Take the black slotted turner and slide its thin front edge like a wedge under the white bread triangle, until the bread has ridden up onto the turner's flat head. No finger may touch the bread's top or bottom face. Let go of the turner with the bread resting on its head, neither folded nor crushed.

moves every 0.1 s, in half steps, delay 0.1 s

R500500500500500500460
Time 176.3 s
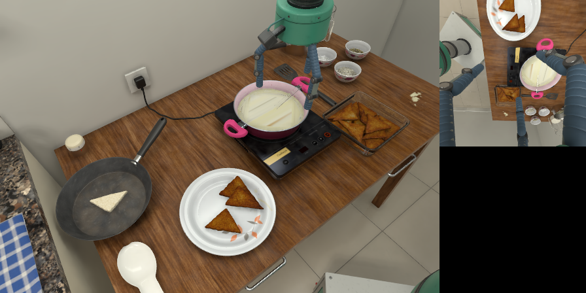C550 R533612383500600500402500518128e608473302

R513502518500496500460
R532504549500492500460
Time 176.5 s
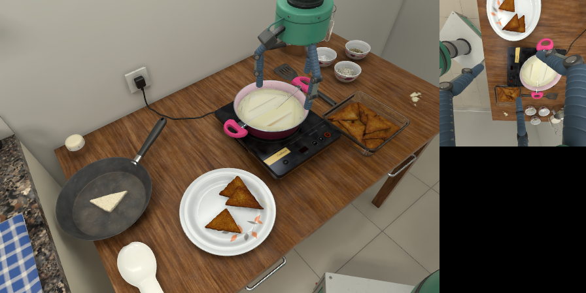C550 R533612384500600500402500517128e608473302

R550506573500486500500
R558508587500482500460
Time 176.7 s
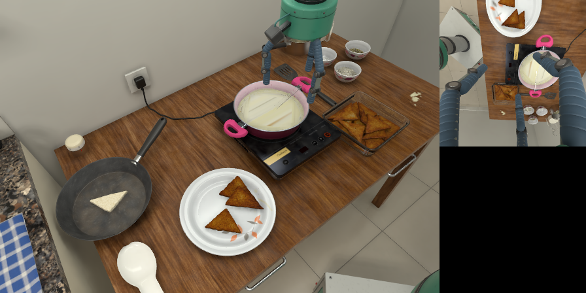C550 R537612390500600500401500513104e608474304

R560510590502478499470
R563514591502476499500
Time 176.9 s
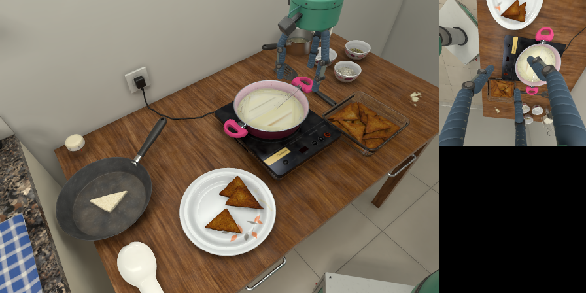C550 R542613397499600499400500508088e608475309

R560514590502472499500
R562514589502468499500
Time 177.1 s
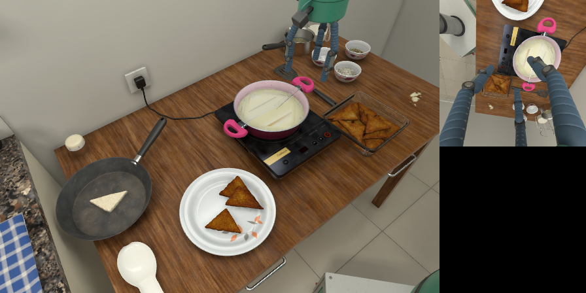C550 R550615409499600499400499497085e608476314

R559518588502464499500
R555520581502462499500
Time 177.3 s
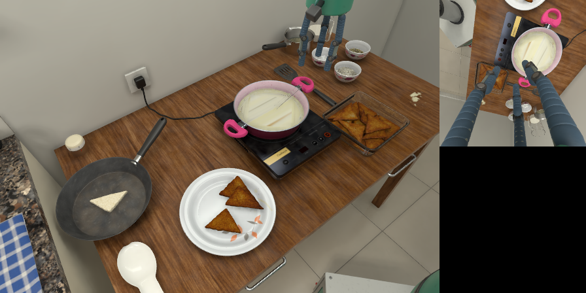C550 R555616416499600499401499488060e609478320

R552522576503462498500
R547522570503464498500
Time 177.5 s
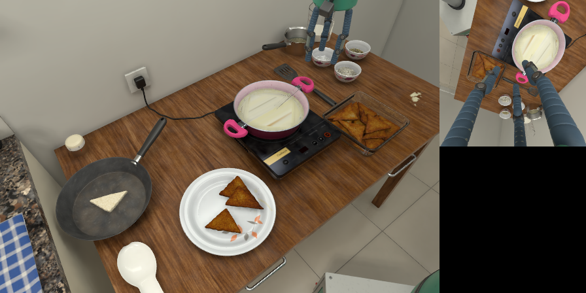C550 R562619427499600499404499471061e609481326

R544522562502464499500
R541524560502462499500
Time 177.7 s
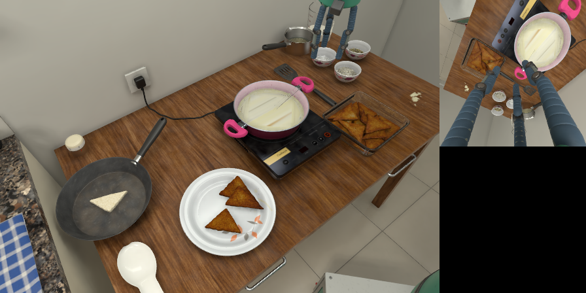C550 R566620433500600499408499461061e610483331

R539526556502462499500
R534526552502462499500
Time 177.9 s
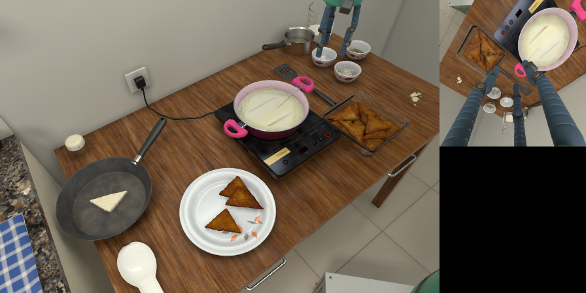C550 R571624441500600499416499445061e610486336

R532530549502462499500
R530532545502464499500
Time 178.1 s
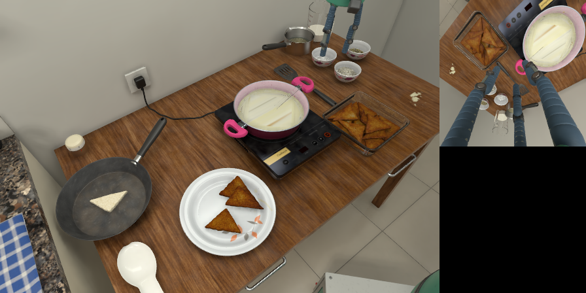C550 R575627446500600499425499434061e611488341

R529532543503464501500
R527536540503462501500
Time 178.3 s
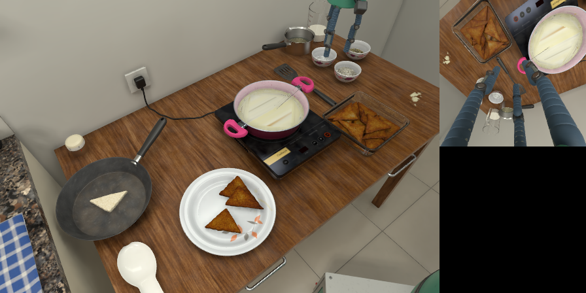C550 R578630451500600499434500425061e611491346

R526538538502462499500
R524542535500464500500
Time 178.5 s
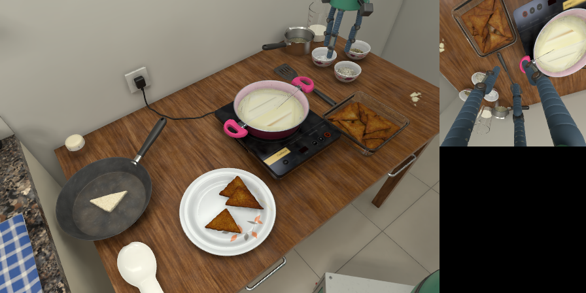C550 R581634455500600500446500416061e612494349

R521546534500464500500
R522550531502464499500
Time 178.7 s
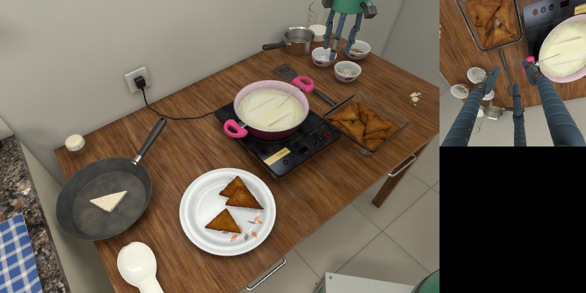C550 R583639459500600499458499409061e612497354

R521556529502462499500
R518562529503462501500
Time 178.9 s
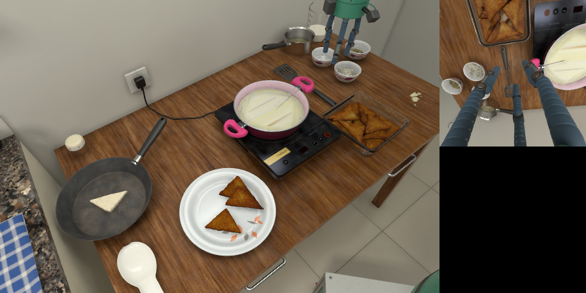C550 R585643462500600499467499405061e612500358

R519574526501464502500
R518584524502464499500
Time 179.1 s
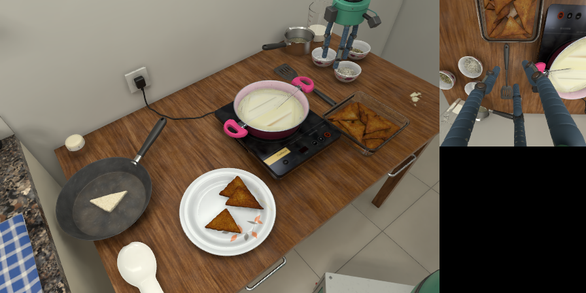C550 R587652465500600500485500401061e613505362

R515594522502468499500
R510598513502476499500
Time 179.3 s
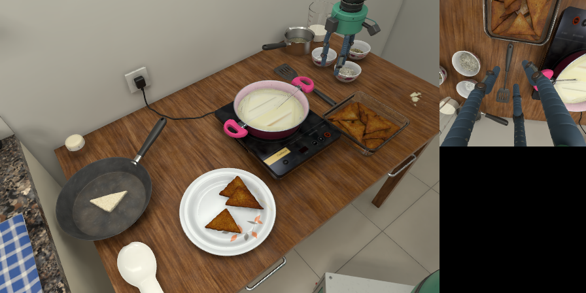C550 R589659468500600499495499400061e613510367

R505588509503486501500
R503576505
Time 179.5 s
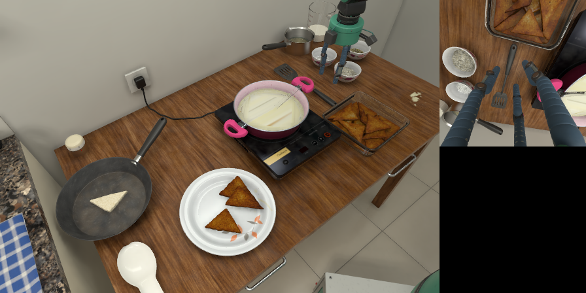C550 R590669469500600499504499400061e612516372

R502560503
R501550502
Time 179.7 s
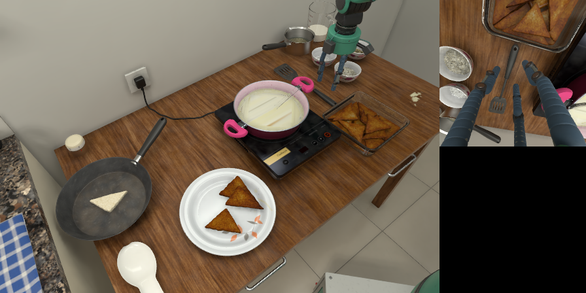C550 R590678470500600500507500400061e612521375

R500532500
R501514497500500500500
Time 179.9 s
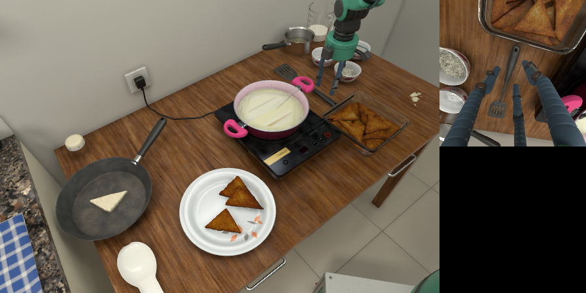C550 R591684470500600500507500400061e612524377

hold
hold
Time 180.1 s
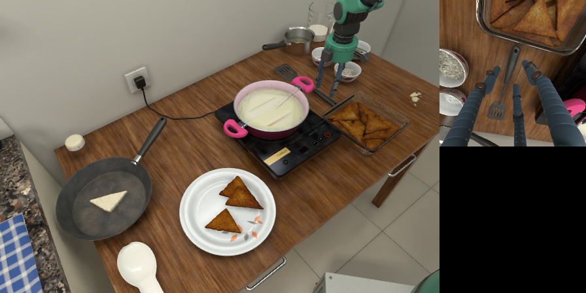C550 R591685470500600500507500400061e611525378

R500502500
R502524495500502500500
R503548489
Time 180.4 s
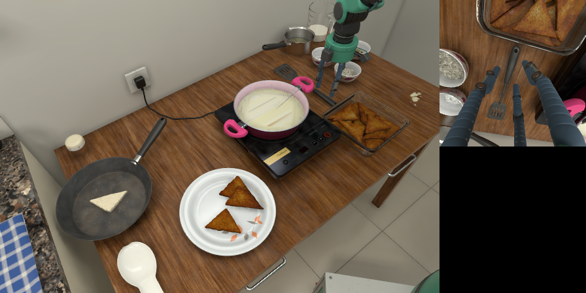C550 R591685470500600500507500400061e611525378

R501558490500502500500
R502550495
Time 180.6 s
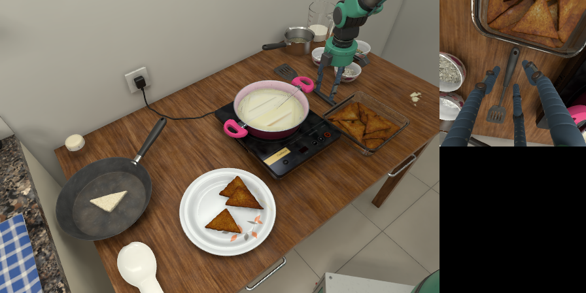C550 R591690469500600500506500400061e611528379

R499538498
R500530500
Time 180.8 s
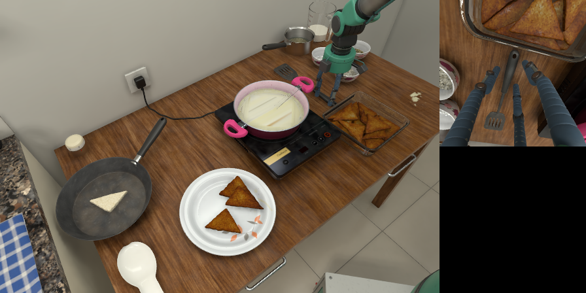C550 R591696468500600500505500400061e611531381

R500516500
R500506500
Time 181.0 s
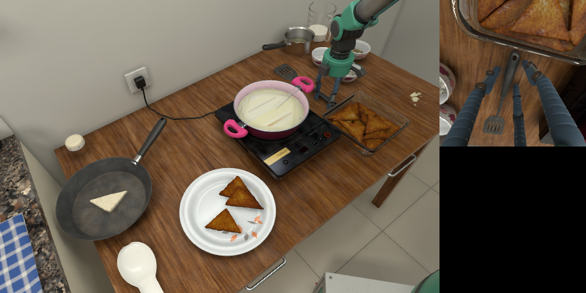C550 R591699468500600500505500400061e610533382

hold
hold
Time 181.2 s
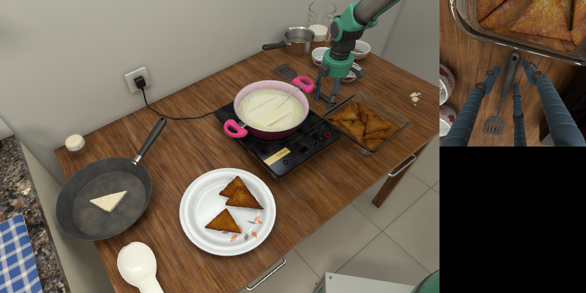C550 R591699468500600500505500400061e610533382

R500506500500500500490
R500506500500500500490
R500506500500500500490
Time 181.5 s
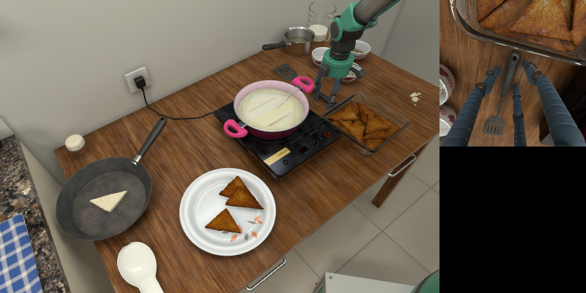C550 R591699468500600500505500400061e610533382

R500506500500500500460
R499506498500500500460
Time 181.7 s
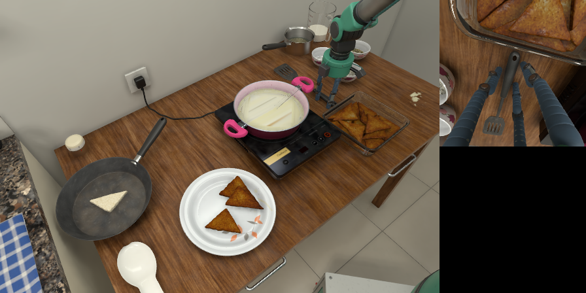C550 R591699468500600500505500400051e610533382

R499506498500500500490
R499506498500500500490
R499506498500500500490
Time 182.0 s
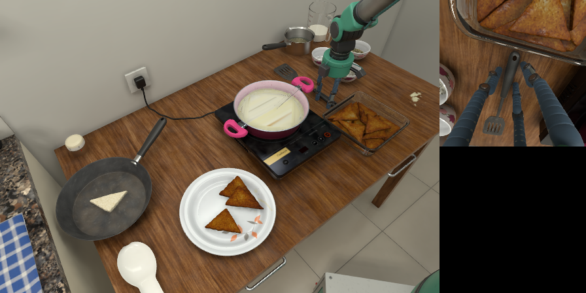C550 R591699468500600500505500400051e610533382

R499506498500500500460
R501506497500500500460
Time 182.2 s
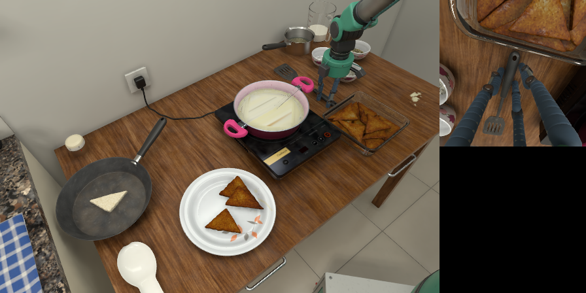C550 R591699468500600500505500400041e610533382

hold
R502506499
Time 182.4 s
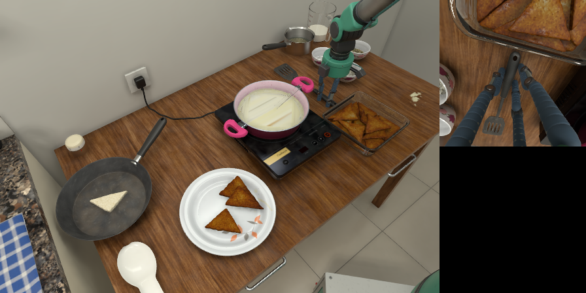C550 R591699468500600500505500400036e610533382

hold
hold
R500482500
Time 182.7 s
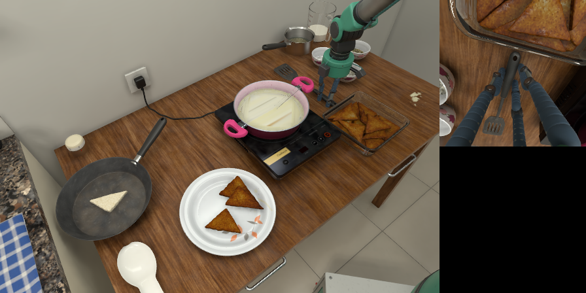C550 R591699468500600500505500400035e610533382

R497456502
R491426505
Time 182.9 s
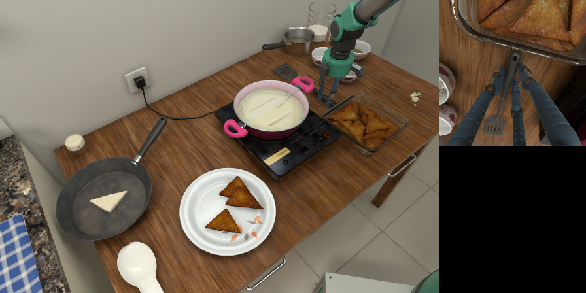C550 R591699468500600500505500400035e610533382

R488410502
R482400496
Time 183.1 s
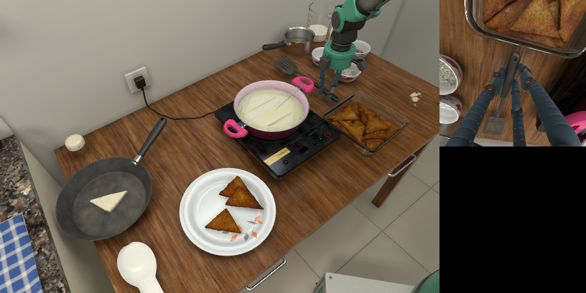C550 R590689469500600500505500400035e611528379

R476396490
R469398485
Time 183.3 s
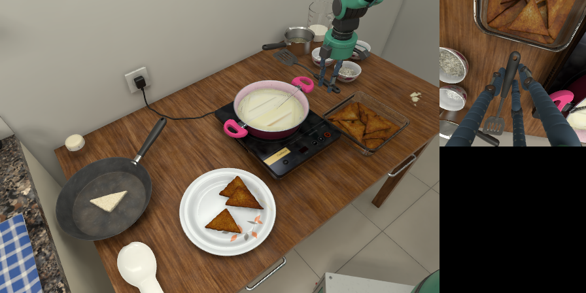C550 R588678468500600500505500400035e610522375

R461402483
R449408478500494500500
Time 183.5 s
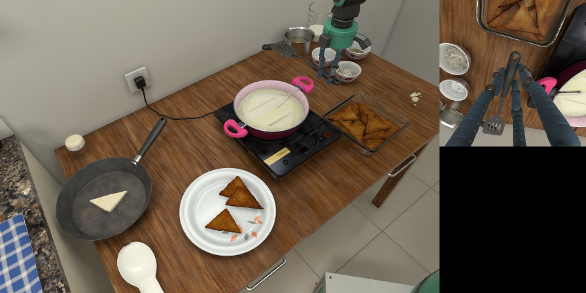C550 R584667466500600501505500400035e610515371

R439414473498486501500
R431424468498480501500
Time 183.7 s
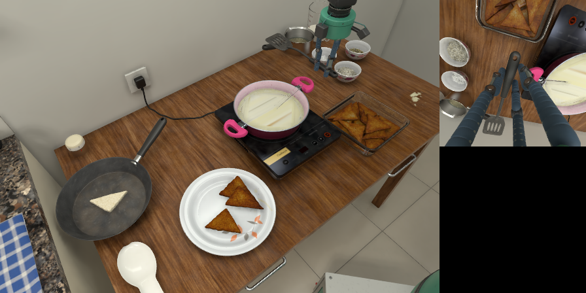C550 R578658464500600501508501400035e608510366

R422432468498476501500
R415444463500474500500
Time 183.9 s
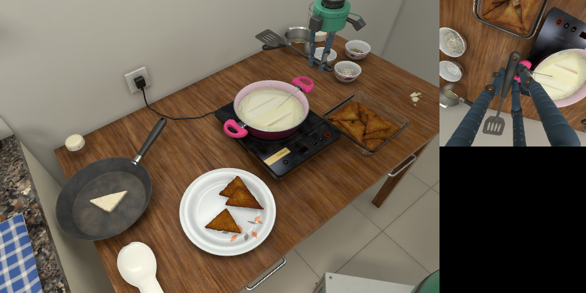C550 R571650460500600500516500401035e606506361

R411452461500472500500
R410460459498472501500
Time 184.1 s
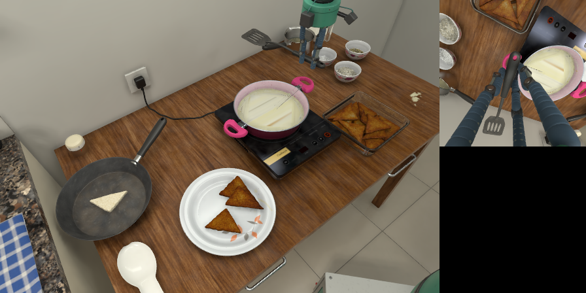C550 R564646458501600500524500403035e602503357

R407466461499472503500
R405476457498472501500
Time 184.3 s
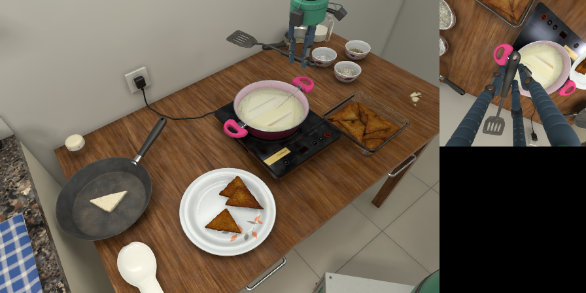C550 R552640452501600500536500407035e598501354

R404478456499472498500
R403482458496474493500
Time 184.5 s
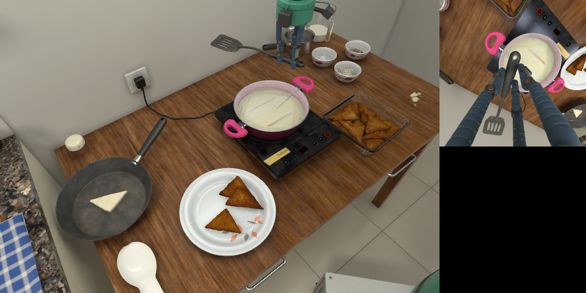C550 R541638447501600500546499411035e594500351

R405486457492474491500
R404490456492476486500
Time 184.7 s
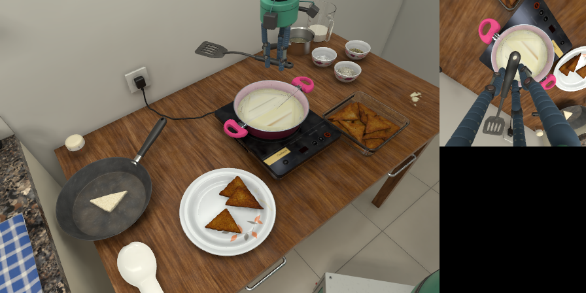C550 R534636444504600499552497415035e589500349

R404490456493476483500
R404492456493478483500
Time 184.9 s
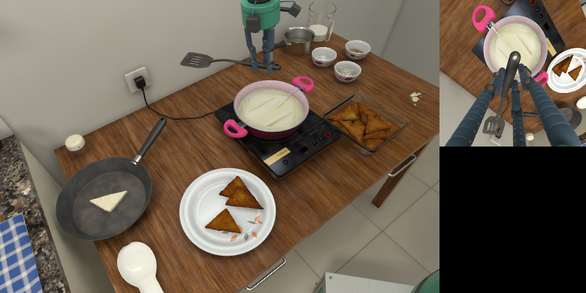C550 R521635438511599496561490421035e582503349

R404494456495480482500
R405496455495480482500
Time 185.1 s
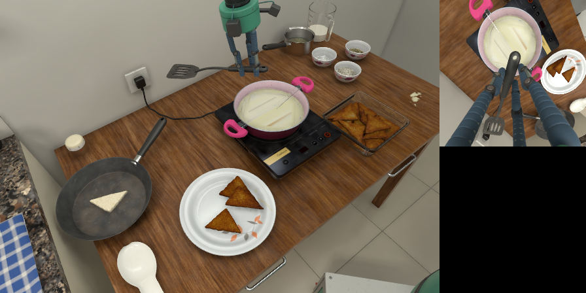C550 R513634434517598495565485426035e574507348

R404496456496482481500
R405500457496484481500
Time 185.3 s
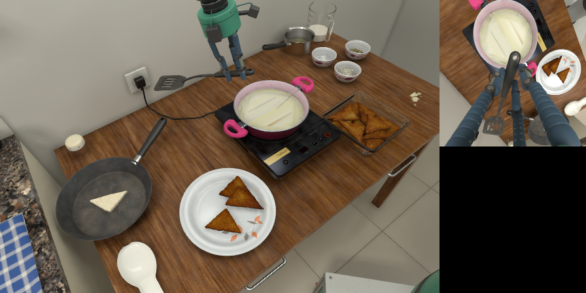C550 R501634428526596495570478433035e565511347

R405500457497484483500
R405500457497486483500
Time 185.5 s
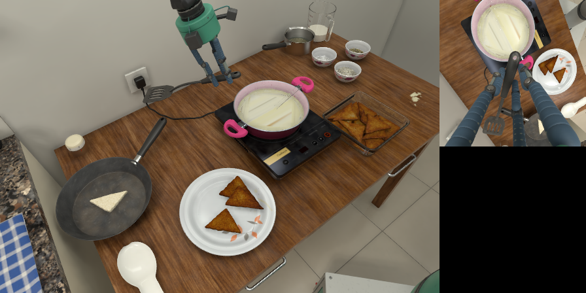C550 R490634424533594496572471437035e556518347

R405500457498486485500
R405502457499488489500
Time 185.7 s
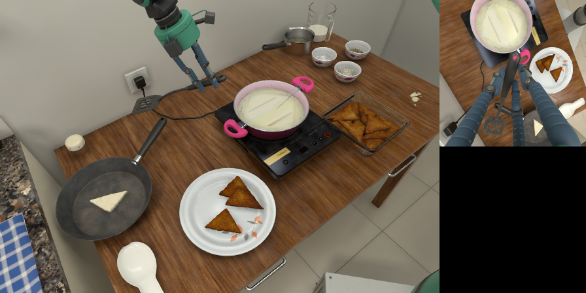C550 R480634419540592497573466441035e547525345

R410502459500490491500
R420502465501492493500
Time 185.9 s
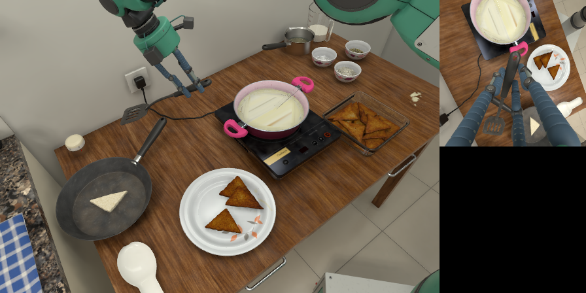C550 R470634414544590498574463444035e539532344

R436502472499494494500
R463500484
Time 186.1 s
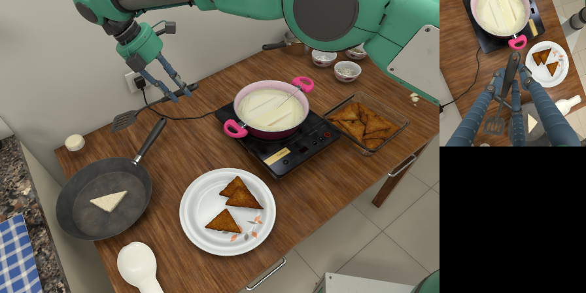C550 R462634411547588500575460447035e533540342

hold
hold
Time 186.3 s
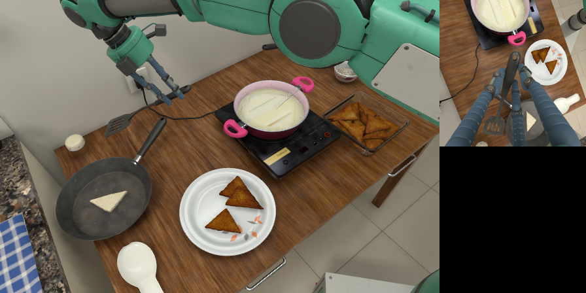C550 R458634409548588500575459447035e529545341

hold
hold
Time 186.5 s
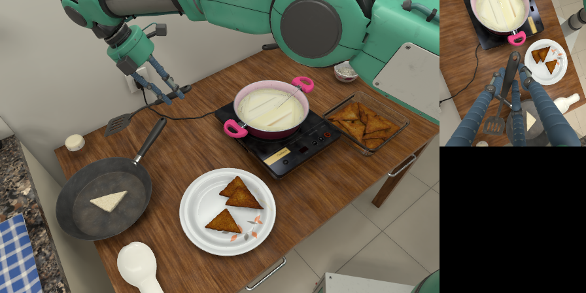C550 R459634409547588500575460447035e529545341

hold
R519492473501490497500
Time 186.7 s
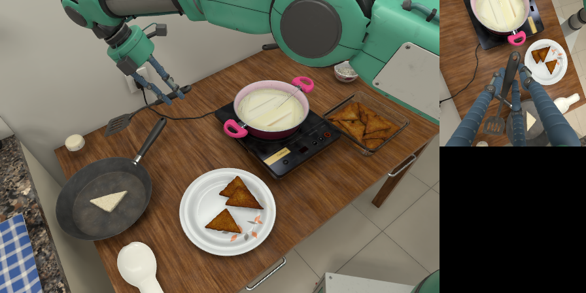C550 R459634409547588499575460447035e529545341

R536486450501478493500
R536476450501470490500
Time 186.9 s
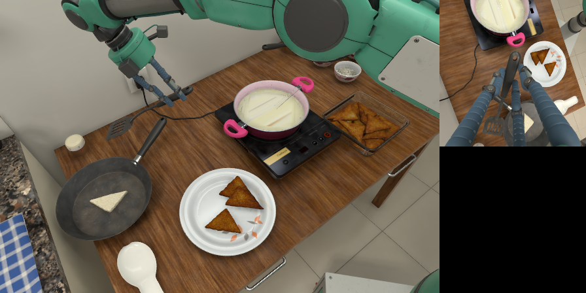C550 R461634406549587502576458451035e530542340

R522482469500466488500
R510492485502466487500
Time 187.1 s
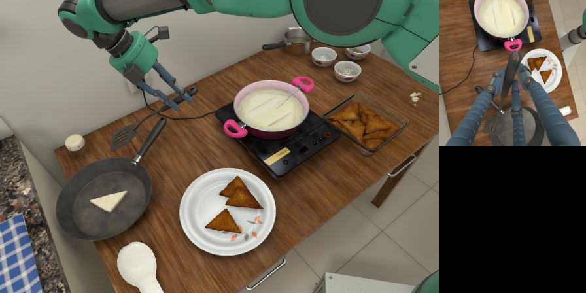C550 R464632402550586507580457457035e532533334

R501490490504466486500
R491496496507464487500
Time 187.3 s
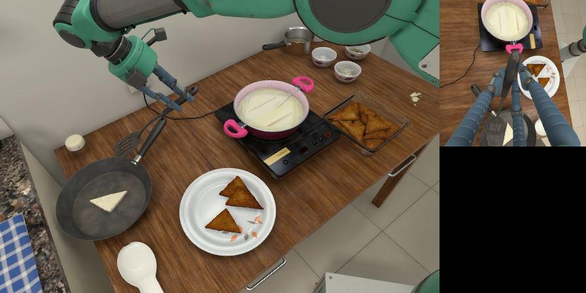C550 R466631400554583516583452470035e532531330

R484506500507464487500
R476516495507466487500
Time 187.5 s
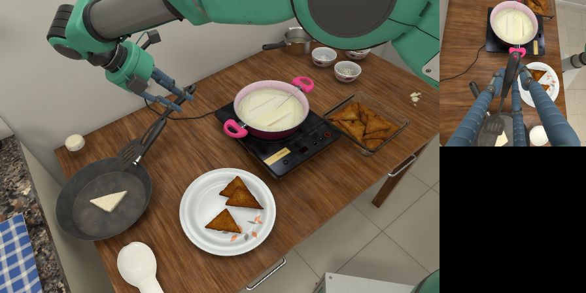C550 R464631400555580525583448480035e531530327

R473528492508468486500
R479540487509478488500
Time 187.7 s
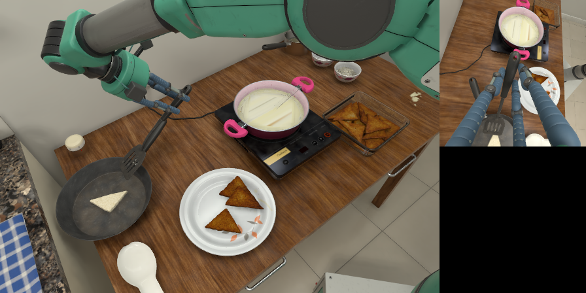C550 R462633400556576533583445489035e529531324

R487544482507488492500
R495544487504496495500
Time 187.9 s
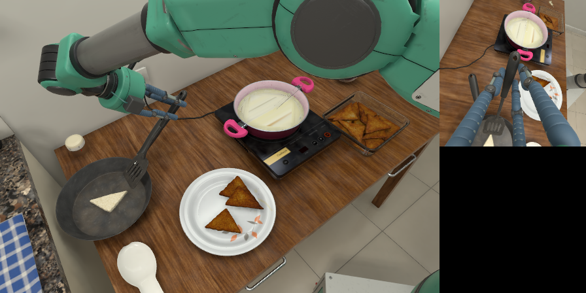C550 R460636398556573539581442492035e526534321

R497536490
R496526493502500499500
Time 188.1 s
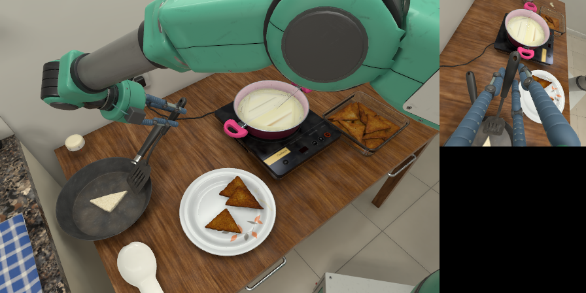C550 R459642397557571541579440492035e524537320

R498524497500500500500
R505532502495500507500
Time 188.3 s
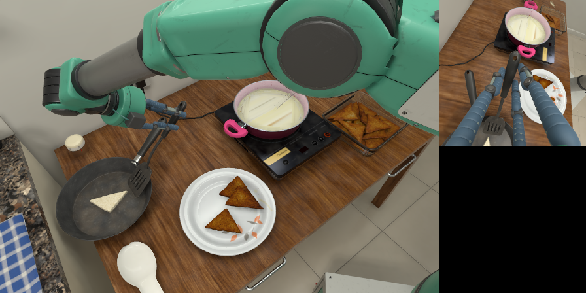C550 R459645396558570542579440492035e523539320

R511538507488500516500
R514540508486500520500
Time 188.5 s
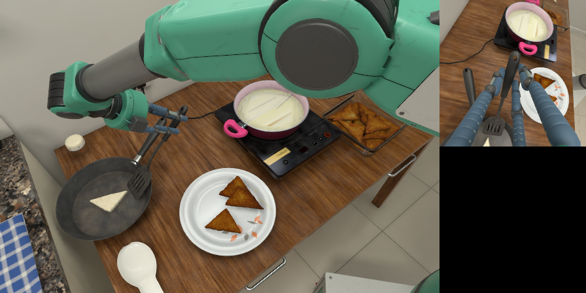C550 R459648396557572541580441493035e523539321

R507544505486500520500
R504542502486500520500
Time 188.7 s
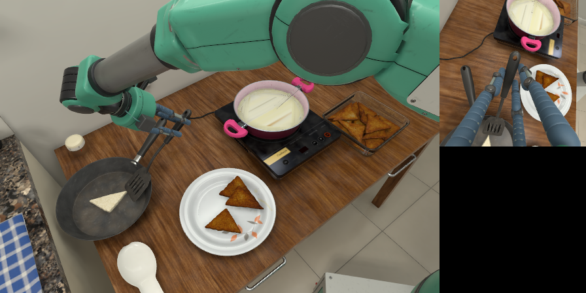C550 R461654397550579536585448497035e526537323

R500542500486500520500
R503548501486500520500
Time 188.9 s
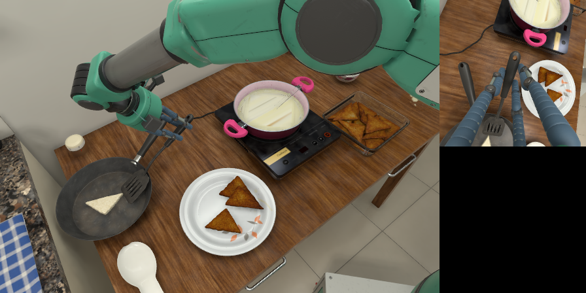C550 R461658397544584532588453499035e528535324

R505548502486500520500
R499546498488500519500
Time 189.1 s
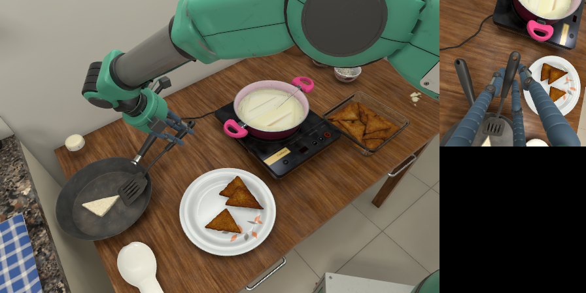C550 R461664397538588527592460501035e530534326

R490540494490500515500
R484538488492500514500
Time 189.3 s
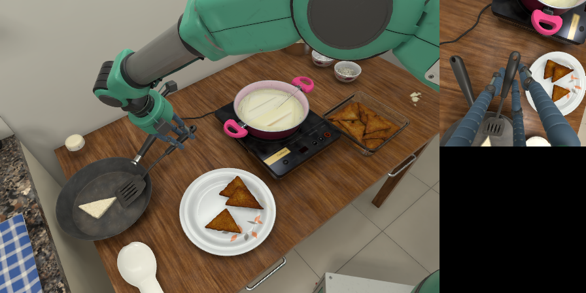C550 R461667398534591524593464502035e532533328

R480532486493500511500
R478524494495500507500
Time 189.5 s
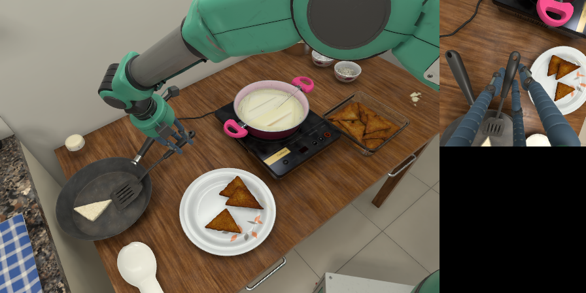C550 R459673396528594520595470504035e532534329

R476518502496500505500
R476512507
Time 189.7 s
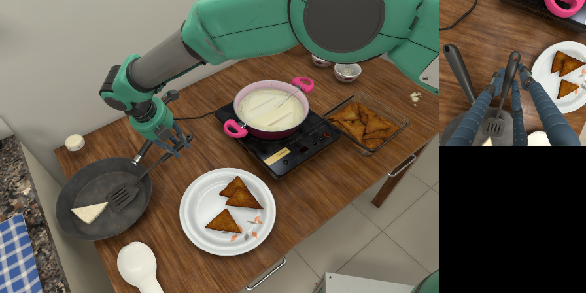C550 R456675395526595518596473504035e532535330

R473510506499500503500
R473510501
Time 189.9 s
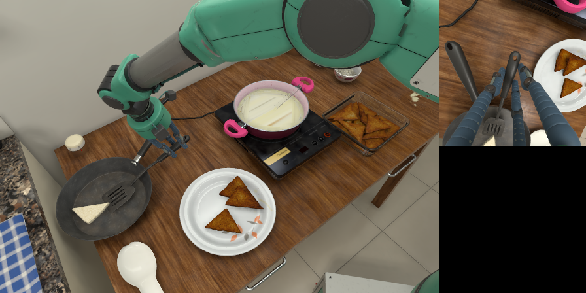C550 R453676396525595517596474505035e530538331

R477506499500500500500
R483504498500500500500
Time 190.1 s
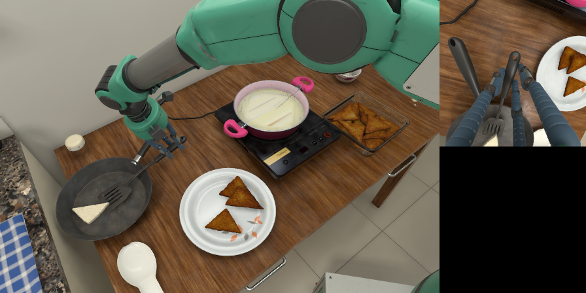C550 R451677396523596517597475505035e529540331

hold
hold
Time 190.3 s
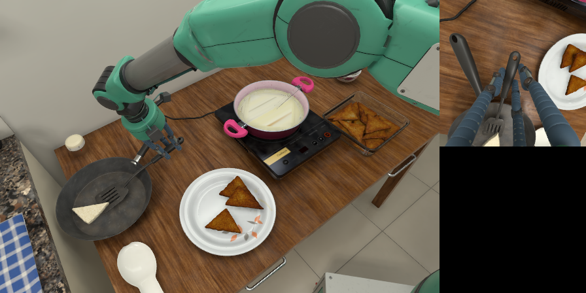C550 R449678396523596516597476505035e529541331

R490502487502502499500
R479504475500504500500
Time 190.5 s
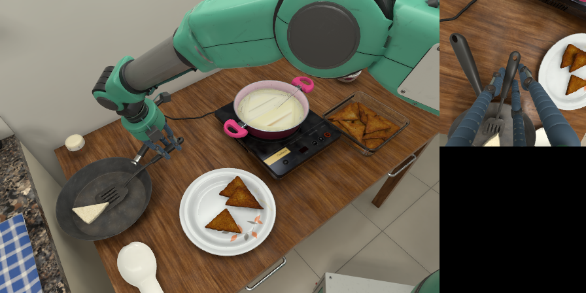C550 R449678396523596516597476505035e528541331

R471502466
R470502464501504497500
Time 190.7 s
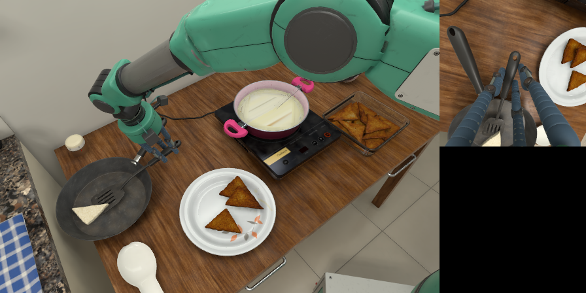C550 R447678394523596516597476504035e527542330

R473506465500506500500
R474512466499504503500
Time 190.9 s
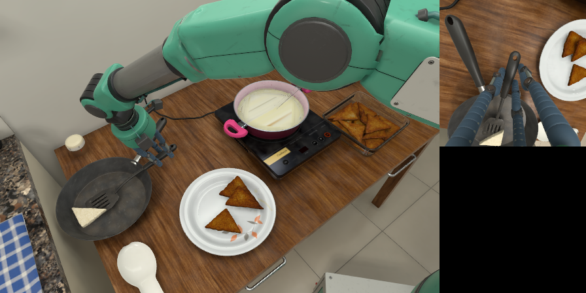C550 R444678390523596516597476503035e526543328

R477510472498502501500
R476508474498502501500
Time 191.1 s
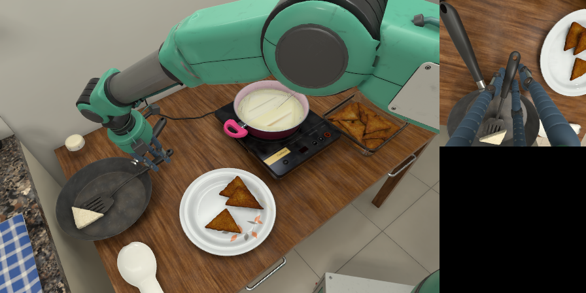C550 R441680385522597514598478501035e524544327

R481506483
R490504490500500500500
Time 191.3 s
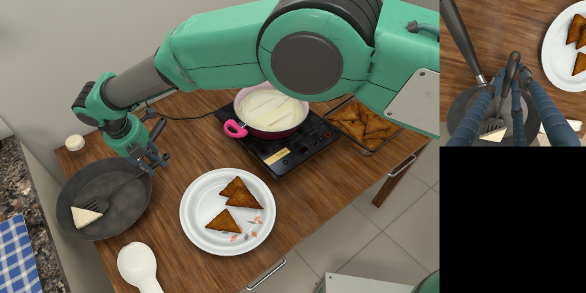C550 R438680383521597513598479500035e523545326

R498504497
R506502503
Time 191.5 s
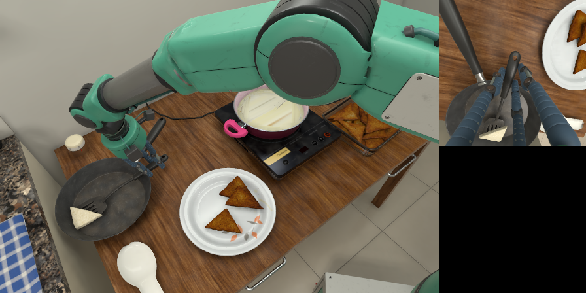C550 R437681382521597513598479500035e523546325

R506502503
hold
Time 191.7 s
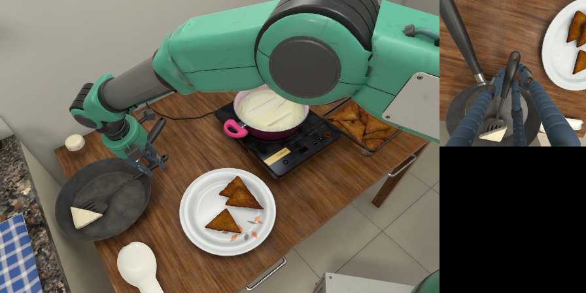C550 R437681382521597513598479500035e523546325

R503498501501500497500
hold
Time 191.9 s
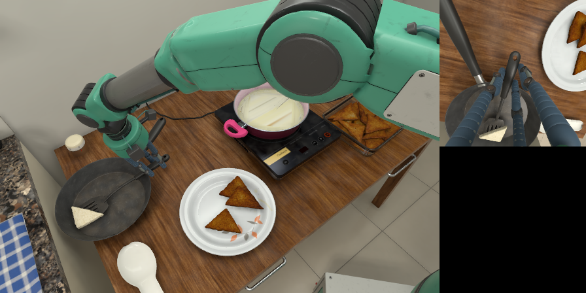C550 R438681383521597513598479500035e523546326

hold
hold
hold
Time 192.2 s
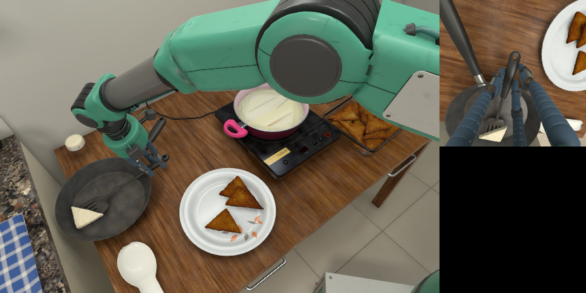C550 R438681383521597513598479500035e523546326

R500500500501500497520
hold
hold
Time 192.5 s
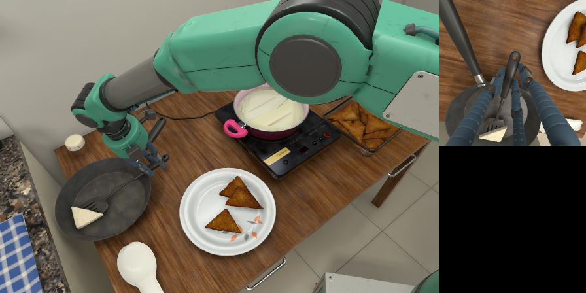C550 R438681383521597513598479500035e523546326

hold
hold
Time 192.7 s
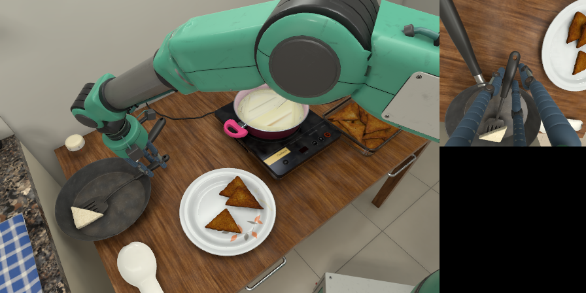C550 R438681383521597513598478500046e523546326

hold
R499492498
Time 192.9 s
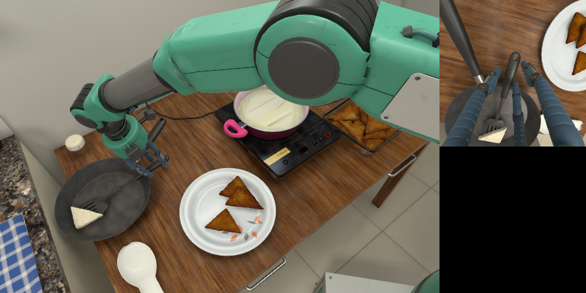C550 R438681383522597513598478500054e522547325

R496478498
R494462497
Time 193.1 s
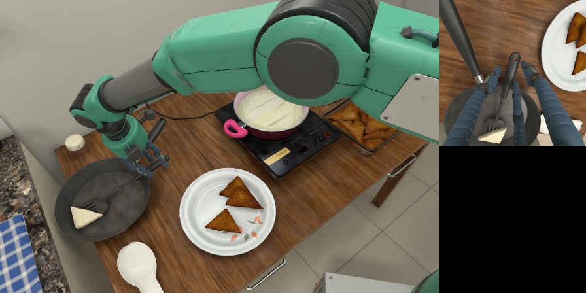C550 R438681383522597513597478500055e522547325

R493452495
R493444495
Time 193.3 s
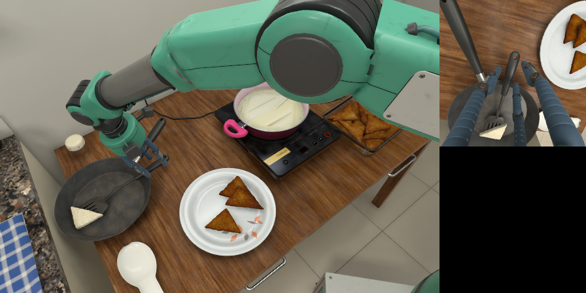C550 R437677382522597513598478500056e523545325

R493432495
R494422497
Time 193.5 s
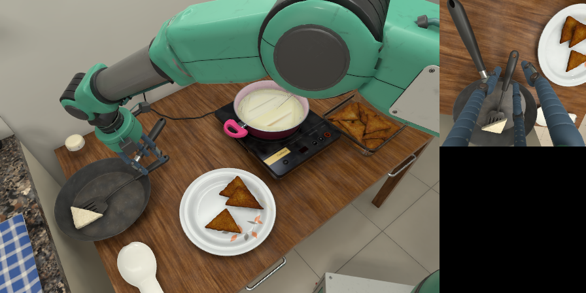C550 R436671382522597513598478500056e524542324

R496420498
R498424497
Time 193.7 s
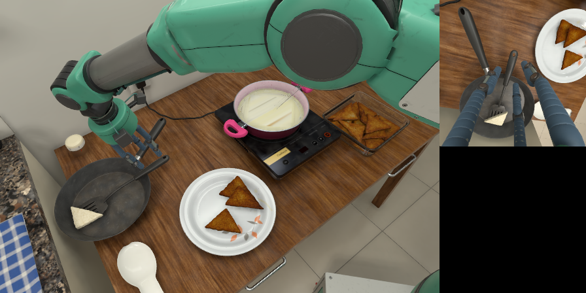C550 R436663381522597513598478500056e525538323

R499432498
R499454498
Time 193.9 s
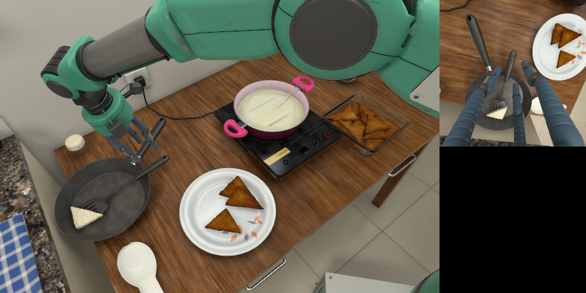C550 R435655381522597513598478500056e527534322

R500478500
hold
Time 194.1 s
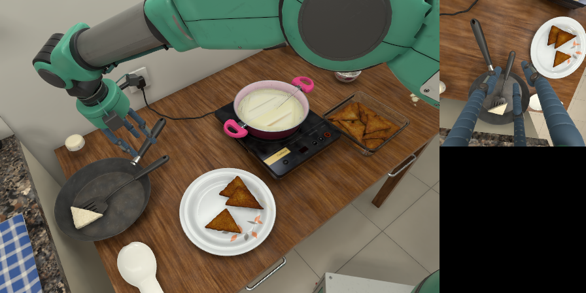C550 R435649381522597513598478500055e528531321

hold
hold
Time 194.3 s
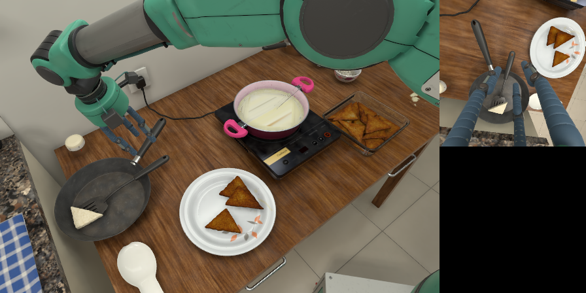C550 R435649381522597513598478500055e528531321

hold
hold
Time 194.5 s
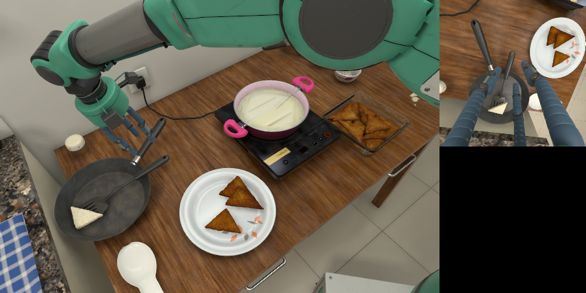C550 R435649381522597513598478500056e528531321

hold
hold
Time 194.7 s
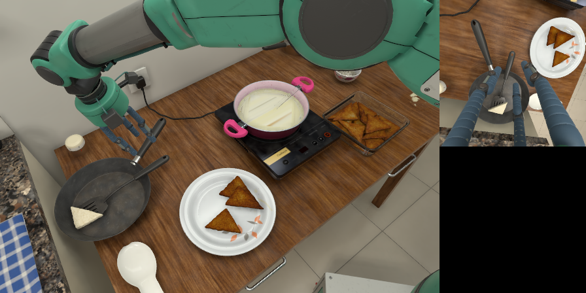C550 R435649381522597513598478500056e528531321

hold
hold
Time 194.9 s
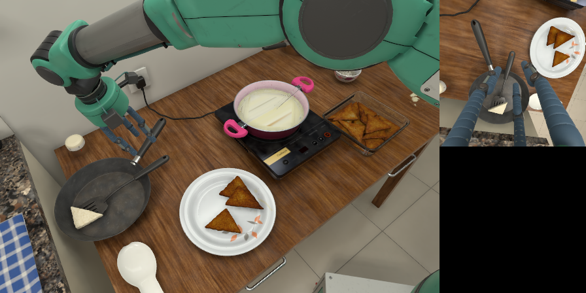C550 R435649381522597513597478500056e528531321

done
